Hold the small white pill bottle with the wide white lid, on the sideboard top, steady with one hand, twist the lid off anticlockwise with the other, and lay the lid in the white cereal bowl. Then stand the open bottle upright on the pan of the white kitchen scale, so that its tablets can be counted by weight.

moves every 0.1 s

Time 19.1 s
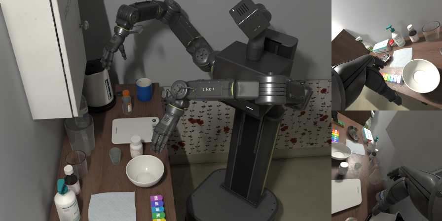C537 R448697591500600500435500424081t513490603i518589604m503590605r489590602l476588586e505674667 L496724499500600500565500576080t513510603i518411604m503411605r489410602l476412586e581660490

R502499500 L502499500
hold
Ri501500500r500491501l500498501
Rm501500500r500464495l502480506
Ri502500500m502500500r502446473l505455497
Rr502456456l506448473
Rl504466460
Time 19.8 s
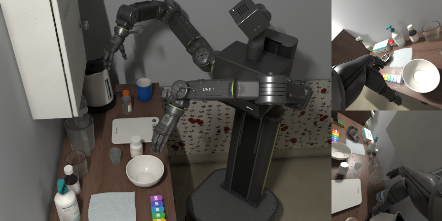C537 R449697591500600500435500424081t513490603i520589604m505590605r491537578l481543583e505674667 L496723499500600500565500576080t513510603i518411604m503411605r489410602l476412586e581660490

hold
Rl500500488
Rr500500498l501500497
Rr500500498l501500498
Li501500500r500509501l500502501
Rr500500498 Lm501500500r500536496l502520506
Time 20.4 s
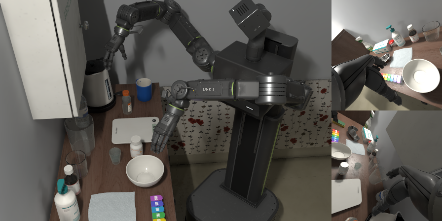C537 R449697591500600500435500424081t513489603i520589604m505590605r491533558l483532551e505674667 L496723499500600500565500576080t513510603i518411604m503411605r489415603l476414587e581660490

Li502500500m502500500r502554473l505545497
Rl500501499 Lr502545457l506552473
Lr502521461l504534460
Rr500501499
Ll500500488
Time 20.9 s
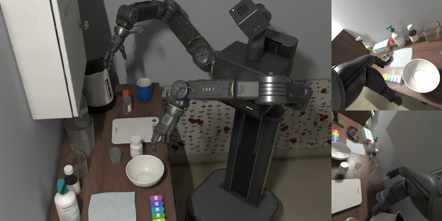C537 R449697591500600500435500424081t513489603i520589604m505590605r491533556l482533550e505674667 L496723499500600500565500576080t513511603i520411604m505411605r491467559l482468553e581660490

Lr500500498l501500497
R502503498498501499500 L500501503500503500500t500499500r500500498l501500498
R503508495496502497500 L497503506500508500500i500502501r500499497l500499498
R506518489491504494500 L492506513500516500500t500497501i500503501m500501500l500499498
R508528483486506490500t500501500m500499500 L487509520500525500500t500497501
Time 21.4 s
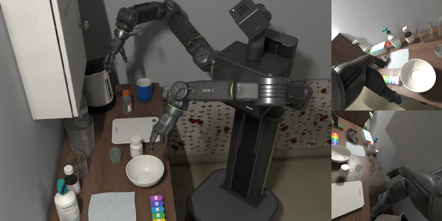C537 R449700589504600494433499426081t513489603i520589604m505590605r492534556l482533550e505675668 L495725501500600500572500569080t513509604i520413605m505411605r491466555l482467550e581661490

R511538478481508487500 L483512526500533501500t500496501
R512544474478510485500i500499500 L481515530500539501500t500498501e491519494
R513548472476511484500 L479516532500542501500t500498500i500502500m500505500
R513549472476511483500t500502501i500498501m500497500 L479516534500543501500t500493502i500503501m500504501
R514550472475511483500t500500501i500501500m500499500 L479516534501543501500t500497500i500502500m500502500
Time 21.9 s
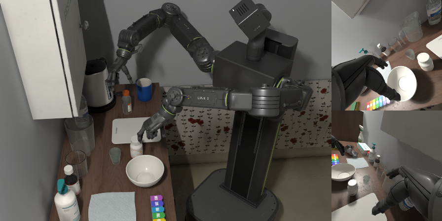C537 R454718577522590463423493437081t513491604i520588605m505587605r492534556l482533550e505680670 L486731514501600500597499522075t513503605i520416606m505415606r491466555l482467550e577669488

R514550472475511483500t500502501i500499501m500498500 L479516534501543501500m500501500
R514550471475511483500t500499500i501500500m500501500 L478516533501543501500t500489501i500505501m500506500r500500499l500500499
R514550471476511483500t500501500i500499500m500499500 L478516533500543501500t500501500i500501500m500502500r500500501l500500501
R514551472476512483500t500499500m500501500 L478516533500542501500t500501499i500503500m500504500l500500501e471560512
R514551472477512484500 L479516533500541501500i500501499m500503500r500500501e470559520
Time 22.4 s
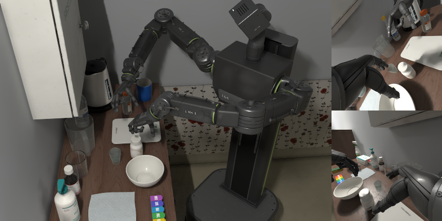C537 R459738564532566432412493452081t513491604i520587605m505587605r492534556l482533550e500686668 L477737527501600499593499464068t513501605i520420606m505419606r492466556l482467551e568686489

R513550473477512484500 L480516532501540501500t500500499i500502499m500504500
R513548473478511485500 L480515530501540501500t500498500i500503500m500504500
R513541476480509487500e479546485 L483514527501535501500t500497500i500503500m500503500e477524533
R512533481485506490500t500501500e481532483 L487510522500528501500t500497500i500501500m500500499l500500499e474517545
R509521487490504493500 L492507515500519501500t500489500i500505500m500505499r500500498l500500498e482510535
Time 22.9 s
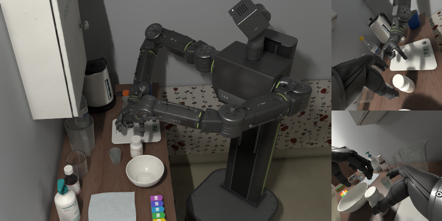C537 R463753554532539414406498465081t513491604i520587605m505588605r492534556l482533550e491703663 L470743537500600500568500427062t513498605i520424606m505424605r492466556l482467550e557702502

R507513493 Lt500500499i500501500m500501500r500500499l500500499
Lt500496500i500503500m500503500
Lt500504500i500499500m500499501r500500501
Lt500502500m500499500l501500501
hold
hold
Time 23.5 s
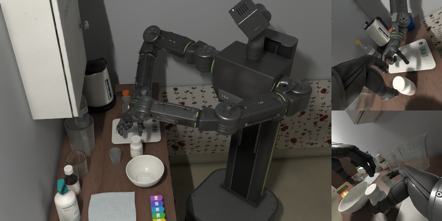C537 R464757553532534412406500466081t513492604i520587605m505588605r492534556l482533550e488704660 L468744539500600500561500421059t513497605i520425606m505425605r492466556l482467550e554703508

hold
R502498500 L503498500
L504498501
hold
hold
L502499500
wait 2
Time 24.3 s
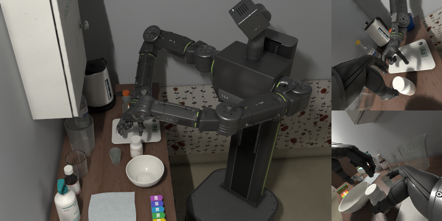C537 R464756553532534412406500466081t513492604i520587605m505588605r492534556l482533550e488704660 L469744539500600500561500421059t513497605i520425606m505425605r492466556l482467550e554703507

R503501497m500499500
R504504493t500502501i500498501m500497500
R506510488
R508514483t500504501i500496501
R509517480t500505501i500498500m500499500
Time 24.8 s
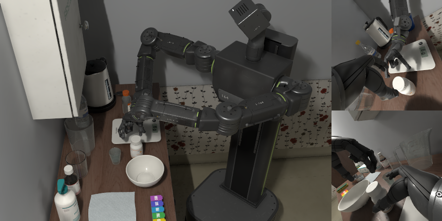C537 R466760549532534412406500466077t513495605i520584606m505585605r492534556l482533550e486705657 L469744539500600500561500421059t513497605i520425606m505425605r492466556l482467550e554703507

R509519478t500514502i500495501m500494500r500500498l500500499
R509519478t500502500i500498500m500496500r500500499l500500501
R510518478t500506500i500497500m500496500l500499500
R509515482t500516500i500491501m500491500r500500498l500500499
R507511486t500497499i500499499m500499500r500500501l500500501
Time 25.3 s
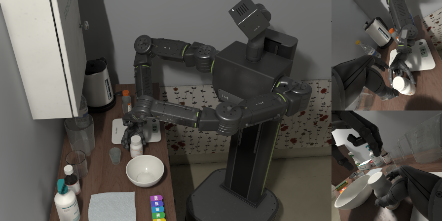C537 R469767540532534412406500466055t513509606i520577607m505576605r492534554l482533549e478709646 L469744539500600500561500421059t513497605i520425606m505425605r492466556l482467550e554703507

Rt500506500i500497500m500495500r500501500l500500499
Rt500489499i500504499m500504500r500500502l500500501
Rt500493499
Rt500496499i500500499m500497500
Rt500506499i500493500m500489500
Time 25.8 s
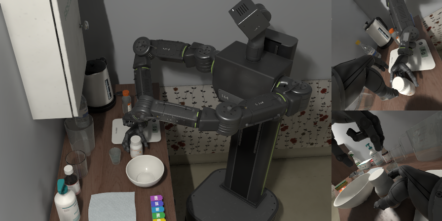C537 R469768539532534412406500466063t513501605i520578605m505576605r492534556l482533550e477710644 L469744539500600500561500421059t513497605i520425606m505425605r492466556l482467550e554703507

Rt500510500i500489500m500488500
Rt500510500i500488500m500488500
Rt500511500i500489500m500502500
Rt500498500i500488500
Rt500505500i500497500m500495499r500500499
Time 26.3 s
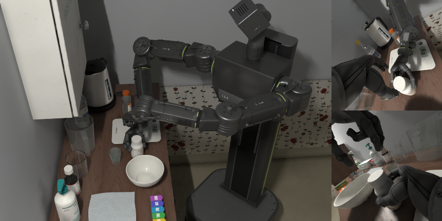C537 R469768539532534412406500466048t513507605i520565606m505570606r492534556l482533550e477710644 L469744539500600500561500421059t513497605i520425606m505425605r492466556l482467550e554703507

Rt501522496i499489498m500485497r500500498l501500498
Rt503540489i498485496m500478494r500500497
Rt504542486i498481495m499480493
R502500500t504542485i498478494m499477492r500500498l501500498
R501501500i498477494r500500498
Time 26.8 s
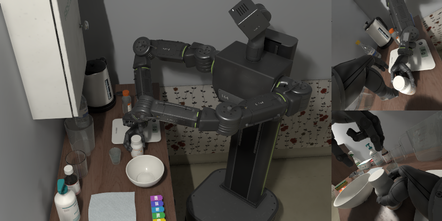C537 R469768539532534412406500466042t513512604i520565606m505566605r492534553l483533548e477710644 L469744539500600500561500421059t513497605i520425606m505425605r492466556l482467550e554703507

R501502500r500500498l500500498
R501502500r500500498l500500498
hold
Rr500500498l500500498
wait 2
Rr500501498l500501499 L502505500
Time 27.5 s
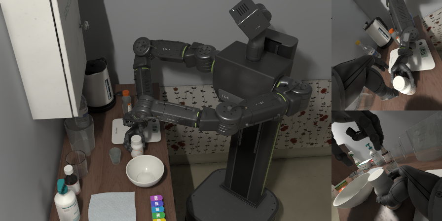C537 R469769539531534411406500466042t514511604i521565606m506566605r492533549l482533544e477710644 L469744539500600500561500421059t513497605i520425606m505425605r492466556l482467550e554703507

L503512500
L504521499
L504526499i500499500
L503528499t500499500i500500499
L502525499t501500500i500499500
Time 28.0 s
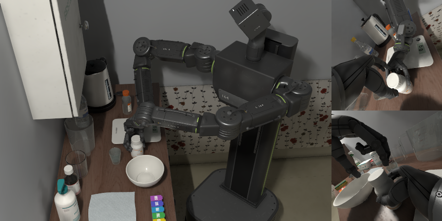C537 R469769539531534412406500466042t514511604i521565606m506566605r492534548l482534543e477710644 L470753539500600500561500421059t513497605i520425605m505425605r492466556l482467550e555708506

Rr500501499l500501499 L502520499t500495500i500502500m500503500r500500499l500500499
L502514500t500499500i500501500m500501500r500500499l500501500
L502508500i500501500r500500499l500501500
Lr500500501l500500501
L501501500t500501500r500500501
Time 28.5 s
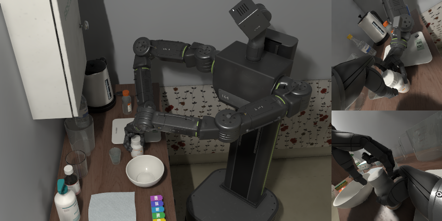C537 R469769539531534411406500466042t514511604i521565606m506566605r492535547l482535543e477710644 L470757539500600500561500421057t513495605i520426605m505426605r492466555l482468550e555711506

Lt500498500i500503500m500503500
Lt500492500i500509500m500508500
Lt500488500i500512500m500512500l500500499
Lt500489500i500512500m500512500
Lt500490500i500511500m500509500
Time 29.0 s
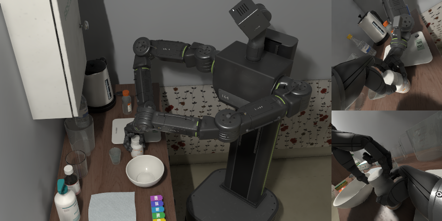C537 R469769539531534411406500466042t514511604i521565606m506566605r492535547l482535543e477710643 L470757539500600500561500421038t513486605i520437606m505435606r492466556l482467550e555711507

Lt500495499i500503499m500503499r500500499
Lt501479495i499510498m500510497r500500498l500500499
Lt503465487i498517495m500517493r500500497l501500498
L502499499500498500500t504461484i498520494m499520492
L502499500500488500500t504461483i498523493m499523491r500500498l501499498
L502499500500475500500t503464486i498521494m499521492r500500498l501500498
L502499499500459500500t502472491i498517496m500517495r500500498
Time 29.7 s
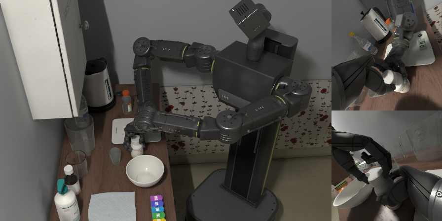C537 R469769539531534412406500466042t514512604i521565606m506566605r492535547l482535543e477710643 L470758539500600500569500428034t511484604i521438605m505435605r492466552l483467547e556711504

L502499499500448500500t505468489i497518496m500519494r500500498l500500498e510488480
L502499499500441500500t509464486i496519495m499522492r500500498l500500498e505495490
L501499499500438501500t513461484i496521494m498525491r500500498
Rt503539486i496477493m498476491r499501500 L500499498500436501500t517462484i496520494r500500498l500500498e494506512
L500499497499437501500t519462483m497526490r500499498
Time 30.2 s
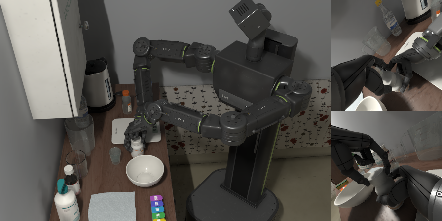C537 R470769538533534412406500465041t513512604i521565606m506566606r492535547l482535543e477710643 L470757540501600500599499486033t503482603i522439605m507434605r492467550l482467545e558708500

L501499498499442501500l500499499e484500529
Re499498499 L501499499499451501500t506469489i497518495m500518494
L501499500499467501500t495489498i500508499m502505499r500501500
Lt492501501i501501500m502497501r500501501l500501501
L502499499t493502500i501500500m501496500
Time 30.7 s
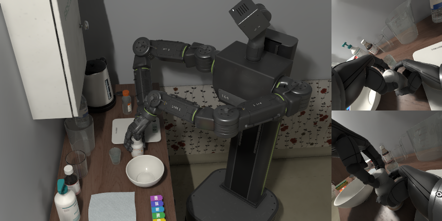C537 R469769539532534412406499466040t513511604i519563605m505565605r491536547l482535542e477710643 L470757539500600501586500551036t519484604i521436606m505436606r492466548l482466543e554708509

Lt492501500i501500500m500497500
Lt494501499i500499500m500497500
Lt496505499i499497499m500495500r500500501l500500501
Lt500510499i499491499m500491499r500500503
Lt501507500i498491499m500494499l500499503
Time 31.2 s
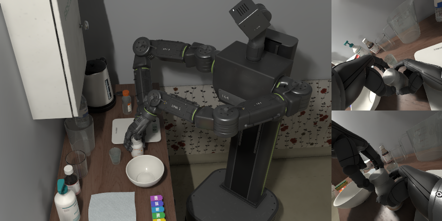C537 R469769539531534411406499466040t513511604i519564605m505565605r491536547l482535542e477710643 L470757539500600500584500554048t511490604i521430605m505428606r492467550l482467545e554708509

Li499496500m500498500r500501502l500500503
L501499501500502500500i499501500m500502500r500500502
L501499501500512500500t501499500i500503500
L501500500500525500500l500500501
L501500499500541500500r500500502l501500501
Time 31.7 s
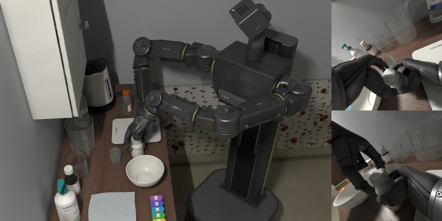C537 R469769539531534411406499466040t514511604i519564605m505565605r491536547l482535542e477710643 L470757539500600500590500545054t512494604i520428605m505427605r492467553l482467548e555708507

L502500499500552500500l501500501
L502499499500558500500l500500501
L501499500500561500500r500499501l500500501
Rt502540485i499479494m500478492 L500499500501562501500l500500501
L500499500501561501500e495510510
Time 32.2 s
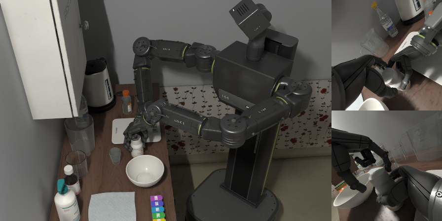C537 R469769539531534411406499466040t513511604i519564605m505565605r491536547l482535542e477710643 L470758539502600499595498470053t513493604i520428605m505427605r492466555l482467550e559712500

L500498500502556501500e490504520
L501499500502547501500
L501498501502532502500e488497521
hold
hold
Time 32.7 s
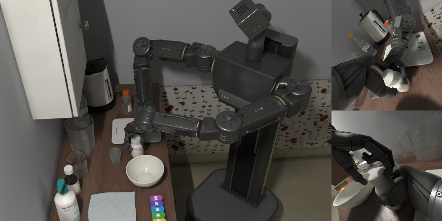C537 R469769539531534412406500466040t513511604i521563605m506565605r491536547l482535542e477710643 L470757539500600501562501422053t513493604i520428605m505427605r492466555l482467550e555712507

Lt500496500i500504500m500503500
Lt500491500i500509500m500508500
Lt500496500i500505500m500506500
Lt500489499i499505500m500504499r500500499l500500499
Lt502478496i499510499m500509498r500500498l500500498
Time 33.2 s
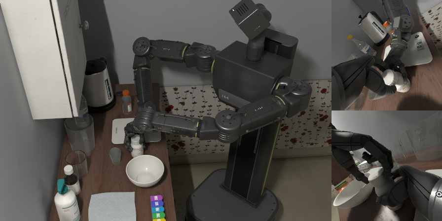C537 R469769539531534412406500466040t513511604i521563605m506565605r491536547l482535542e477710643 L470757539500600501561501421042t513488604i520433605m505432605r492466555l482467550e555712507

Lt503465488i498517497m500516495r500500497
L502499500499498500500t504466487i498519496m500518494l501500498
L501499500499488500500t504464485i497523494m500522493r499500498l501499498
L501499499499474500500r499500498
L501499499500459500500t504465485r500500498l500500498
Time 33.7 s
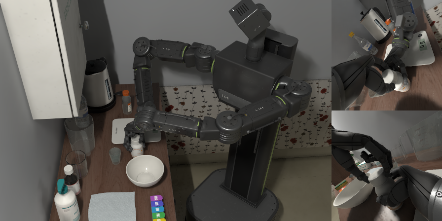C537 R469769539532534412406500466040t513511604i521563605m506565605r491536547l482535542e477710643 L470757539500600499569500428035t513482604i520435605m505433605r492466552l483466547e556711504

L502500499500448500500t504468487i498520495m499519494r500500498l500500498e511485479
L502500500501442500500t503471490i498517497m499516496r500500498e505489489
L502500500501439501500t502476493i498515498m500514497r500500498l500500498e499497500
L501499500500438501500t501485496i498511498m501510498r500499498
L500499499500438502500i498512498l500499498
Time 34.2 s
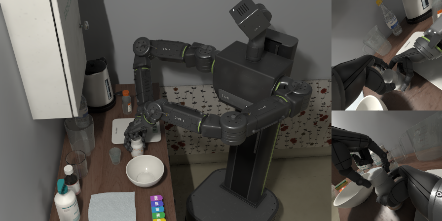C537 R469769539532534412406500466040t513511604i521563605m506565605r491536547l482535542e477710643 L470757539501600500600499495036t513482604i521434605m505433605r492466549l482466544e558708500

L500499499499443502500r500499499
L501499499499452501500t501486497i498509499m500509498
L501499499499468501500t500495500i499503500m500503500l500501501
Lt499500500i500499500m500499500r500501501l500501501
L502500499499493500500t499500500i500498500m500498500
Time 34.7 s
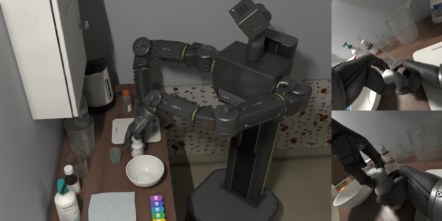C537 R469769538532534412406500466040t513511604i521563605m506565605r491536547l482535542e477710643 L470757539500600501585500552038t514485604i521434605m506433605r492465548l482466544e554707509

Lt499501500i500498500m500497500
Lt500501500i500498500m500497500
Lt500506500i500495500m500494500r500500501l500500501
Lt499510500i499494500m500494500r500500502l501501503
Lt499507500i499497500m500497500r500499504
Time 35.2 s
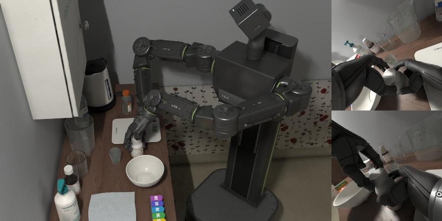C537 R469769539531534412406500466040t513511604i521563605m506565605r491536547l482535542e477710643 L470757539500600500584500554050t513490605i521428605m506427605r492466550l482467545e554707509

Li499500500m499501500r500500504l500500502
L501499500500502500500r500500503l500499503
L501499500500513500500r500501502
L501499500500526500500m500501500r500500502l500500503
L501500500500541500500l500500501
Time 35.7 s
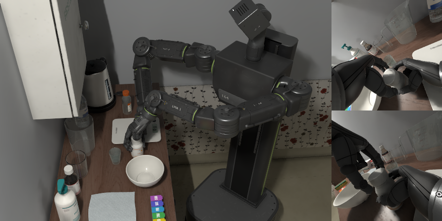C537 R469769539531534412406500466040t513511604i521563605m506565605r491536547l482535542e477710643 L470757539500600500590500544053t513494604i520428605m505428605r492467554l482467549e555708507

L501500500500552500500
L501500499501558500500
L501499499501561501500l500501501
L501499499501562501500
L501499499501561501500e496509509
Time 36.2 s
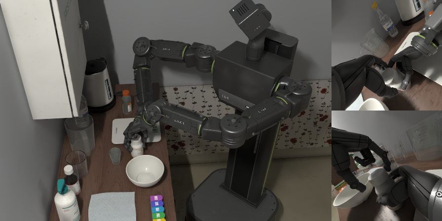C537 R469769539531534412406500466040t513511604i521563605m506565605r491536547l482535542e477710643 L470757539501600499598498478053t513494604i520428605m505428605r492466555l482467550e559712499

L500499500501556501500
L501499501502547501500e485498526
L501498502502532501500
hold
hold
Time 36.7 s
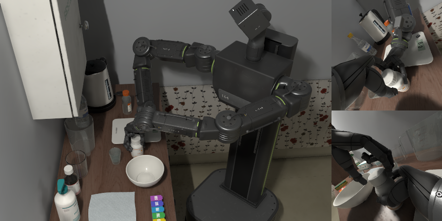C537 R469769539531534412406500466040t513511604i521563605m506565605r491536547l482535542e477710643 L470757539500600500562500422053t513494604i520428605m505428605r492466555l482468550e555712507

Lt500497500i500502500m500503500
Lt500491500i500508500m500508500
Lt500496500i500505500m500505500
Lt501490499i499504500m500504499r500500499l501499499
Lt502478496i499509499m500510497r500500498l501500498
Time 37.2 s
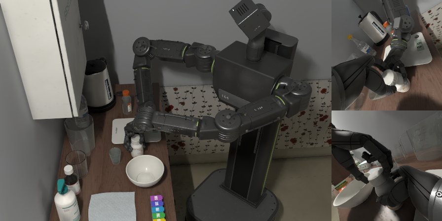C537 R469769539531534412406500466040t513511604i521563605m506565605r491536547l482535542e477710643 L470757539500600500561500421043t513488605i520433606m505432606r492466555l482468550e555712507

Lt503465489i498516497m500517495r500500497l501500498
Lt503467488i499518496m500518494l501500498
Lt503464485i498523494m499524492r500500498l501500498
L501499500500498501500r500500498l500500498
L501499499500488500500t503466486i498522495m499523493r500500498l500500498
L501500499499474500500t503468488i498518496m500520494r499500498l500500498
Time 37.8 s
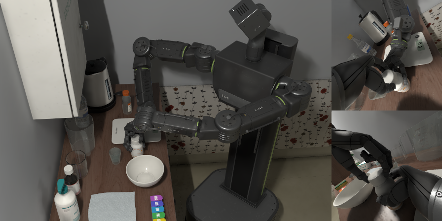C537 R469769539531534412406500466040t513511604i521563605m506565605r491536547l482535542e477710643 L470757539500600500562500421035t513482604i520436605m504434605r492466551l483467547e555712506

L501500499500459500500t502472491i498515497m500517496r499500498l500500498
L502500499500448500500t502477493i498513497m500515496r500500498
L502500499500442501500t501481495i499511498m500513497r500499498l500499498e505489488
L502500500500439501500t500486497i499509499m500510498r500499498e501497499
Rt503540486 L501500500500437502500t499489497i499508499
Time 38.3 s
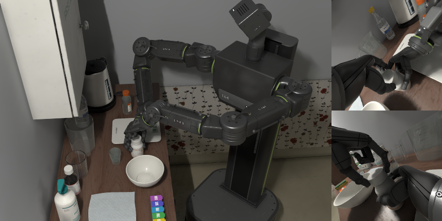C537 R469769538532534412406500466040t513511604i521563605m506565605r491536547l482535542e477710643 L470757539501600500598498478036t514483604i520435605m505433605r492466548l482466544e559708499

L500500499500438502500t500483495i499511498m500513497r500499499l500499499
L500500499500443502500t500479494i499513498m500515496
L501499499499452501500t501481495i499511498m500512497
L502499499499467501500t500493499i499503500m500504499
Lt500501500i499499500m499499500r500501500l500501501
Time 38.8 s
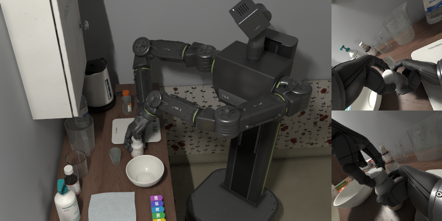C537 R469769538532534412406499466040t513511604i521563605m506565605r491536547l482535542e476710643 L470757539500600501587500549036t514484604i521435605m506434605r492465547l482465543e554708508

Li499498500m499498500
Lt499502500i499498500m499498500
Lt499502500i500498500m500497500
Lt499507500i500495500m500494500r500500501
Lt499508500i500494500r500500503l500500501
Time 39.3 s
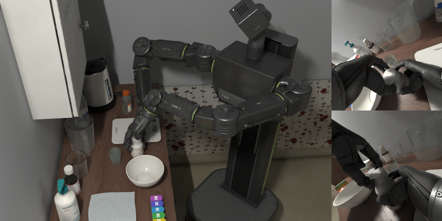C537 R469769539531534412406500466040t513511604i521563605m506565605r491536547l482535542e477710643 L470757539500600500584500554043t514487604i520432605m505431605r492466547l482466544e554708509

Lt499506500i500496500m500498500r500500506l501501504
Li499500500
L501500500500502500500i500501500
L501500500500512500500r500500502l500500501
L501500500500526500500l500500502
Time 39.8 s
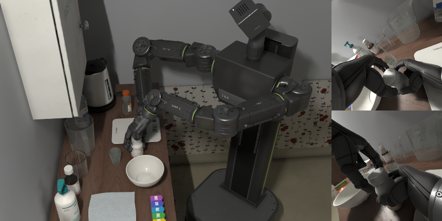C537 R469769539531534411406500466040t513511604i521563605m506565605r491536547l482535542e477710643 L470757539500600500586500551053t513494604i520428606m505427606r492466553l482467548e554708509

L501500500500541500500r500500502
L501499500500552500500e514505474
L501499500501558500500l500500501
L501498500501561500500
L501498499501562501500
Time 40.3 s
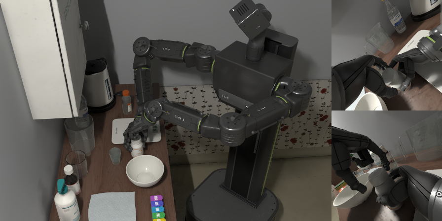C537 R469769539531534412406500466040t513511604i521563605m506565605r491536547l482535542e477710643 L470757539501600499600499495053t513494604i520428606m505427606r492466555l482468550e559710500

L501498499501561501500e496510509
L501499500501556501500
L501499501502547501500e486499526
L501499501502532501500
L501498501
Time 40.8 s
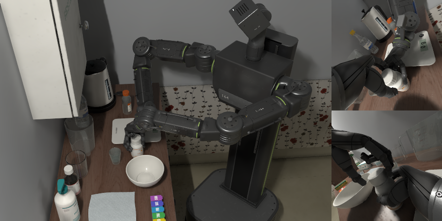C537 R469769539531534411406500466040t513511604i521563605m506565605r491536547l482535542e477710643 L470757539501600500565500424053t513494604i520428606m505427606r492466555l482468550e556712506

L501498500500507501500
hold
hold
hold
Lt500494500i500505500m500506500
Lt500488500i500511500m500511500
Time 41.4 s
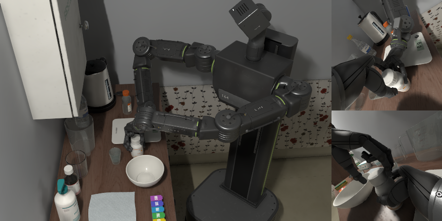C537 R469769539531534411406500466040t513511604i521563605m506565605r491536547l482535542e477710643 L470757539500600500561500421052t513493604i520429606m505429606r492466555l482468550e555712507

Lt500496500i500505500m500506500
Lt500491500i499502500m500503499r500500499l500500499
Lt502480496i499508499m500509497r500500498l500499498
Lt503466488i498516496m500516494r500500497l501500498
Lt503466487i498518496m500518494l501499498
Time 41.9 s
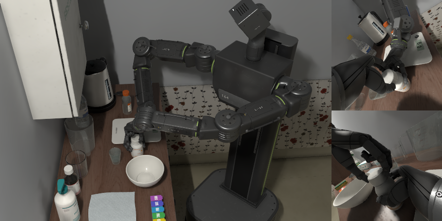C537 R469769539531534411406500466040t513511604i521563605m506565605r491536547l482535542e477710643 L470757539500600500561500421035t513482604i520434605m505433605r492466553l482467548e555712507

Lt503464484i498523494m500524492r500500498l501499498
L502499500500493500500t503466486i498522495m500523493r500500498l500500498
L501499500500481500500t502473490i498518496m500519494r500500498l500500498
L501499499500466500500t501478493i498514497m499515496r500500498l500500498
L502500499500453500500t502479494i498512498m499514497r500500498
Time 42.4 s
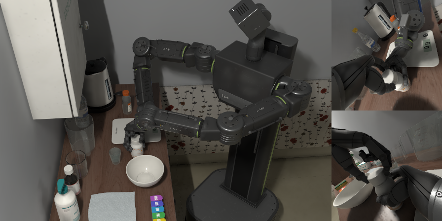C537 R469769539531534412406500466040t514511604i521564605m506565605r491536547l482535542e477710643 L470757539501600500577499436036t512483604i520435605m505434605r492466550l482466545e557711503

L502500499500444501500m499513497r499500498l500500498e507485483
L502500500500440501500t502482495i499510498m500512497r499500498l500499498e504492493
L501499500500438501500t501484496r500499498
L501499500500437501500t500482495i499512498m500513497e491501517
L501499499500440502500t501476493i498515498m499516496r500499499l500499500
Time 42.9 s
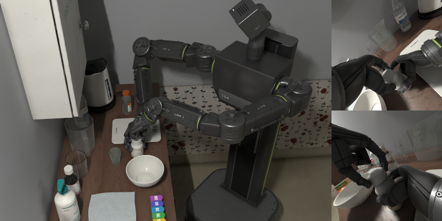C537 R469769538531534412406499466040t514511604i521563605m506565605r491536547l482535542e477710643 L470757539502600500599498513036t514483604i521435605m506434605r492465547l482465543e558707501

L501499500499447502500t501472491i498516497m499517495r500499499
L501497499499460502500t502466486i497520495m499520493
L501495500499476501500t502465486r500499500
Rt504540486i497478493 L501494499t501467488i497518496m500519494
L502495499t501469489i498517496m500518495
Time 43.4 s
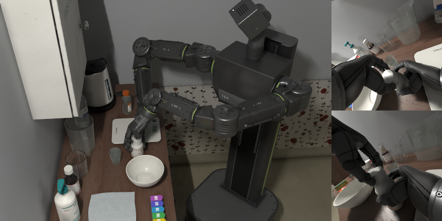C537 R469769538531534412406500466040t514511604i521563605m506565605r491536547l482535542e477710643 L470756539500600500584500554035t514483604i520435605m505435605r492464547l482465543e554707509

Lt501470490i498516497m500517495
Lt500474492i498514498m500514496r499499499
Lt499478494i498512498m500513497
hold
hold
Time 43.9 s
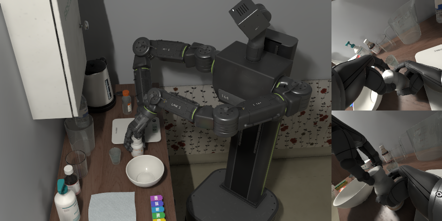C537 R469769539531535412406499466040t515511604i521563605m506564605r491536547l482535542e477710643 L470755539500600500584500554036t514483604i520435606m506434606r491463547l482465543e554707509

hold
L501496500
Rt502541486m499479493 L502492499t500475492i498513497m499514495
L504489492500501500500t500473491i498514497m499515495e504491492
L507488483500502500500t500472491e507485484
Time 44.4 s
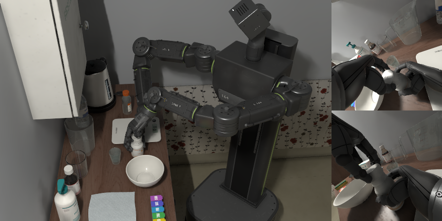C537 R469769539531535412406500466040t515511604i520563605m506564605r491536547l482535542e477710643 L470753538500600500584500554035t513483604i520436605m505435605r491463547l482465543e554706509

L511490468500503500500t500470490i499515497m500516495e512483473
L514494457500504500500t501474492i499511498m500515495e518488465
L516497447500504500500t501480495i499508499m501513497e522492462
L517498443500504499500t501481495i498506499m501512497
L517499443501504499500t501482496
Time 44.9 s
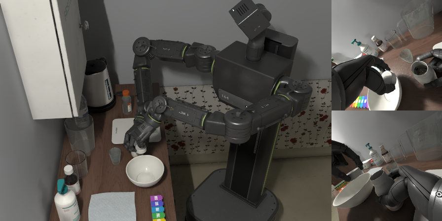C537 R469769539531534412406500466040t514511604i520563605m506564605r491536547l482535542e477710643 L475751520500600500587501550035t512483604i520437605m505434606r491463547l482465543e561701495

L517500446501504499500t501484496i499505499m500511497
L514500455500503500500t502483496i499506499
L511500467500502500500t502479495i499507499m500512497
L507500481t503475493i499510498m500515496
Lt503471491i498512498m500517495
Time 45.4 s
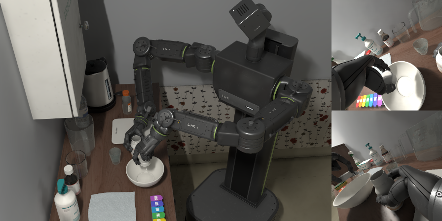C537 R469769539531534412406500466040t514511604i520563605m506564605r491536547l482535542e477710643 L480752505500600500588500547035t512483604i521437605m505434606r491463547l482465543e570702485

hold
Lt503472491
Lt502480494i499508498m500513496
Lt502481495i499507498m500512496
L501504500t501483496m500512497
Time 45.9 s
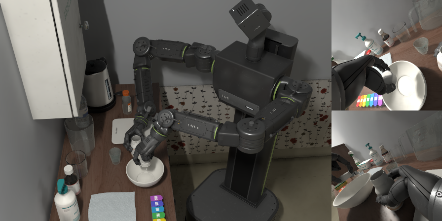C537 R469769539531534412406500466040t514511604i520563605m506564605r491536547l482535542e477710643 L480752504500600500588500547035t513483604i520437605m505434605r491463547l482465543e570702484

Rt501541486i497479494 L501512500t501482496
L501523500t501480495m500512497
L501535500t502479495e498517503
L501543500t502478494i499508499m500513496e498521504
L501546500t502477493e498522505
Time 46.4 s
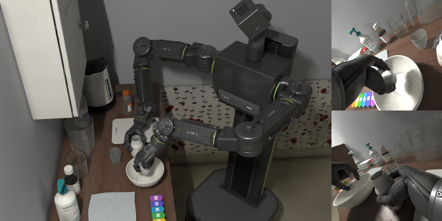C537 R469769539531534412406500466040t514511604i520563605m506564605r491536547l482535542e477710643 L480763504500600500588500547035t513483604i520437605m505434605r491463547l482465543e570707485

L501541500
L501533500i498509498m500514496
L501524500t501477494
L501515500
L501508500t501488498i500505500m500507499
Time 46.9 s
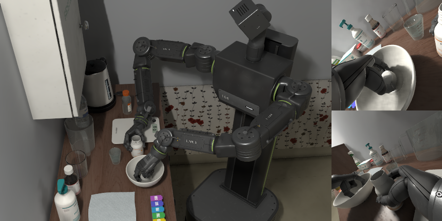C537 R469769539531534412406500466040t514511604i520563605m506564605r491536547l482535542e477710643 L480775504500600500588500547035t513483604i520437605m505434605r491463547l482465543e569714487

Lt500499500i501500500m500500501
Lt500501500i500499500m500499500
Lt500501500i500498500m500498500
Lt500501499i500498500m500498499
Lt500502500i500497500m500497500
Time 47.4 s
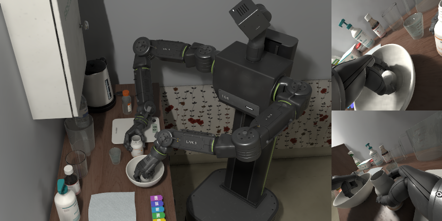C537 R469769539531534412406500466040t514511604i520563605m506564605r491536547l482535542e477710643 L480776504500600500588500547040t513486604i521434605m505431606r491463547l482465543e569715487

Lt500507500i500494500m500495500r500501503l500502502
Li499496500m500497500l500501502
Li499497500m500500499r500501503l501502505
Lr500502505l500500503
Lm500501500r500501503l500500502
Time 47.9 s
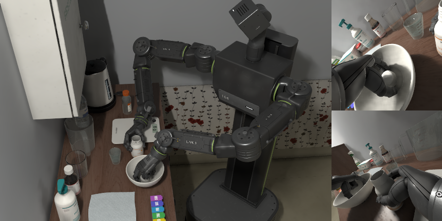C537 R469769539531534412406500466040t514511604i520563605m506564605r491536547l482535542e477710643 L480776504500600500588500547050t513492604i520429605m505429605r491466552l482467547e569715487

Lr500499503l500500501
Lr500500502l500500501
Lr500501503
Ll501500501
Ll501500501
hold
Ll500500501
L501500500
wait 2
R502496500 L501497500l501501500
R501491500 L501493500
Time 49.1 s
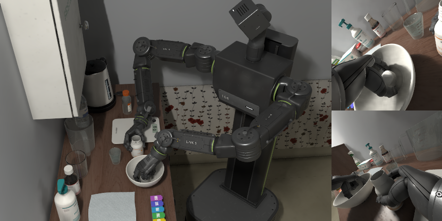C537 R469769539531534412406500466040t513511604i520563605m506564605r491536547l482535542e477710643 L480776504500600500588500547050t513492604i520429605m505429605r491466556l482467550e569715487

R501482503500501500500 L501484500
R499475509500502500500 L501475500
R498473521500506500500 L502464500
R496477533500510500500 L502457501e501476496
R493483543499514500500 L502453501e502474496
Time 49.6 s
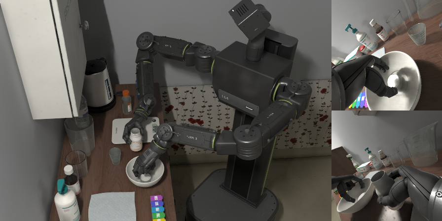C537 R468762543528535411405500470040t511511604i519563605m506565605r491536547l482535542e482707652 L479768504500600500588500547050t513492604i520429605m505429605r491467556l482467550e570710485

R492490550499517500500 L501451501e501472497
R491497553499518500500t506541486 L501452500
R491501552500517500500 L501454500
R492505546500514500500 L502462500
R494509538500511500500 L502472500
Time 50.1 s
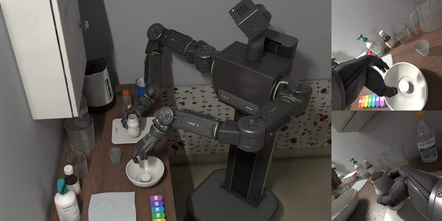C537 R464759562507534406400500492040t512511604i519563605m506565605r491536547l482535542e494703666 L479749504500600500588500547050t513492604i520429605m505429605r491467556l482467550e570700484

R496512526 L502484500
R498512516500504501500
R500509508
R501506503
R501503501 L502499500
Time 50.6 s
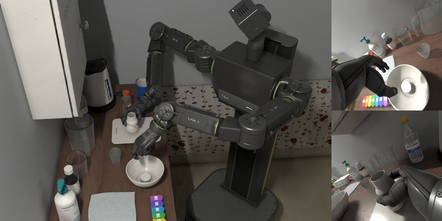C537 R462764571499534406400500501040t512511604i519563605m506565605r491536547l482535542e496702667 L479743504500600500588500547050t513492604i520429605m505429605r491467556l482467550e570698484

hold
hold
hold
R501500500
R501501500t503532492i499484496m499483495
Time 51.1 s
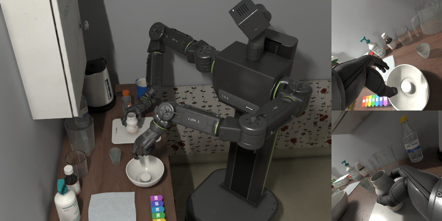C537 R462764571499534406400500501040t513511604i519563605m506565605r491536547l482535542e496703667 L480743504500600500588500547050t513492604i520429605m505429605r491467556l482467550e570698484

Rt501511499i500495499m499494499
Rt500499500i500501500m500501500
hold
Rt499499500i499502500m500502500
Rt499499500i499502500m500502500 L501499500
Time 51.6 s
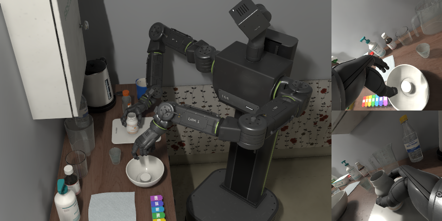C537 R462764571499534406400500501045t513508604i520565605m506566605r491536547l482535542e495703667 L480743504500600500588500547050t513492604i520429605m505429605r491467556l482467550e570698484

Rt499495499i500506500m500505500r500499501l500500501
Rt500492499i500511500m500510500r500498503
Rt500494500i500508500m500508500r500498505l500499503
Rt500498501i500505500m499504500l501498505
Rt500500501i500502500m499502500
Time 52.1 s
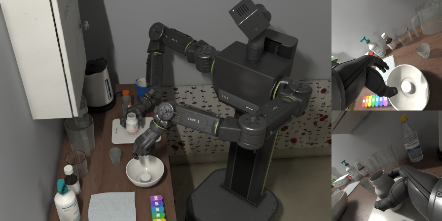C537 R462764571499534406400500501062t512501604i519575605m506576605r491534551l482534546e495703667 L479743504500600500588500547050t513492604i520429605m505429605r491467556l482467550e570698484

R502498502r500500502l500500503
R502497504t500498500i500503500m500503500l500500501
R502495508i500503500m500503500r500500502l500500501
R501493511t500497500i500503500m500503500
R501489513t500496500i500504500m500504500r500500502l501500501
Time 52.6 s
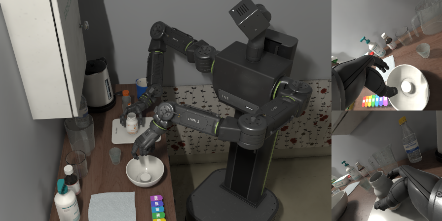C537 R462763573499534406400500501067t512500605i520579605m505579605r491534554l482533549e498702668 L479743504500600500588500547050t513492604i520429605m505429605r491467556l482467550e570698484

R501484514t500497500m500503500
R501474512t500497500i500503500m500503500
R501463510l500500501
R502454507
R502451505
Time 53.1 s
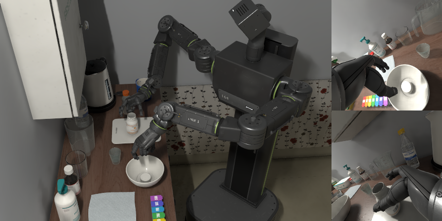C537 R462753578499535406400500501075t512495605i520583605m505583605r491534555l482533550e508696675 L479743504500600500588500547050t513492604i520429605m505429605r491467556l482467550e570698484

R502457503
R502467502
R501480501
hold
R501496500
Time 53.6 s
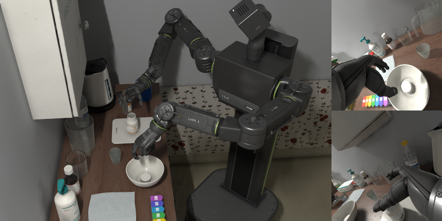C537 R462741579499535406400500501075t512495605i520583605m505583605r491534555l482533550e514690677 L479743504500600500588500547050t513492604i520429605m505429605r491467556l482467550e570698484

hold
hold
hold
hold
hold
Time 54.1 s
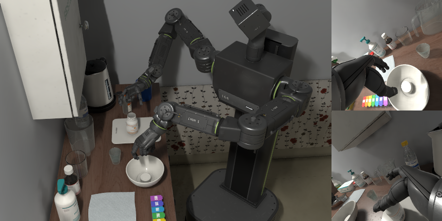C537 R462740579499534406400500501075t512495605i520583605m505583605r491534555l482533550e514690677 L479743504500600500588500547050t513492604i520429605m505429605r491467556l482467550e570698484

hold
hold
hold
hold
hold
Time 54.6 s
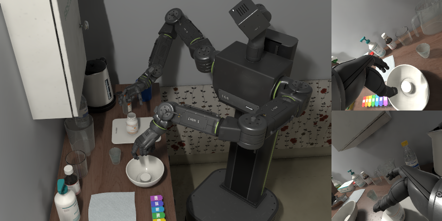C537 R462740579499534406400500501075t512495605i520583605m505583605r491534555l482533550e514690677 L479743504500600500588500547050t513492604i520429605m505429605r491467556l482467550e570698484

done
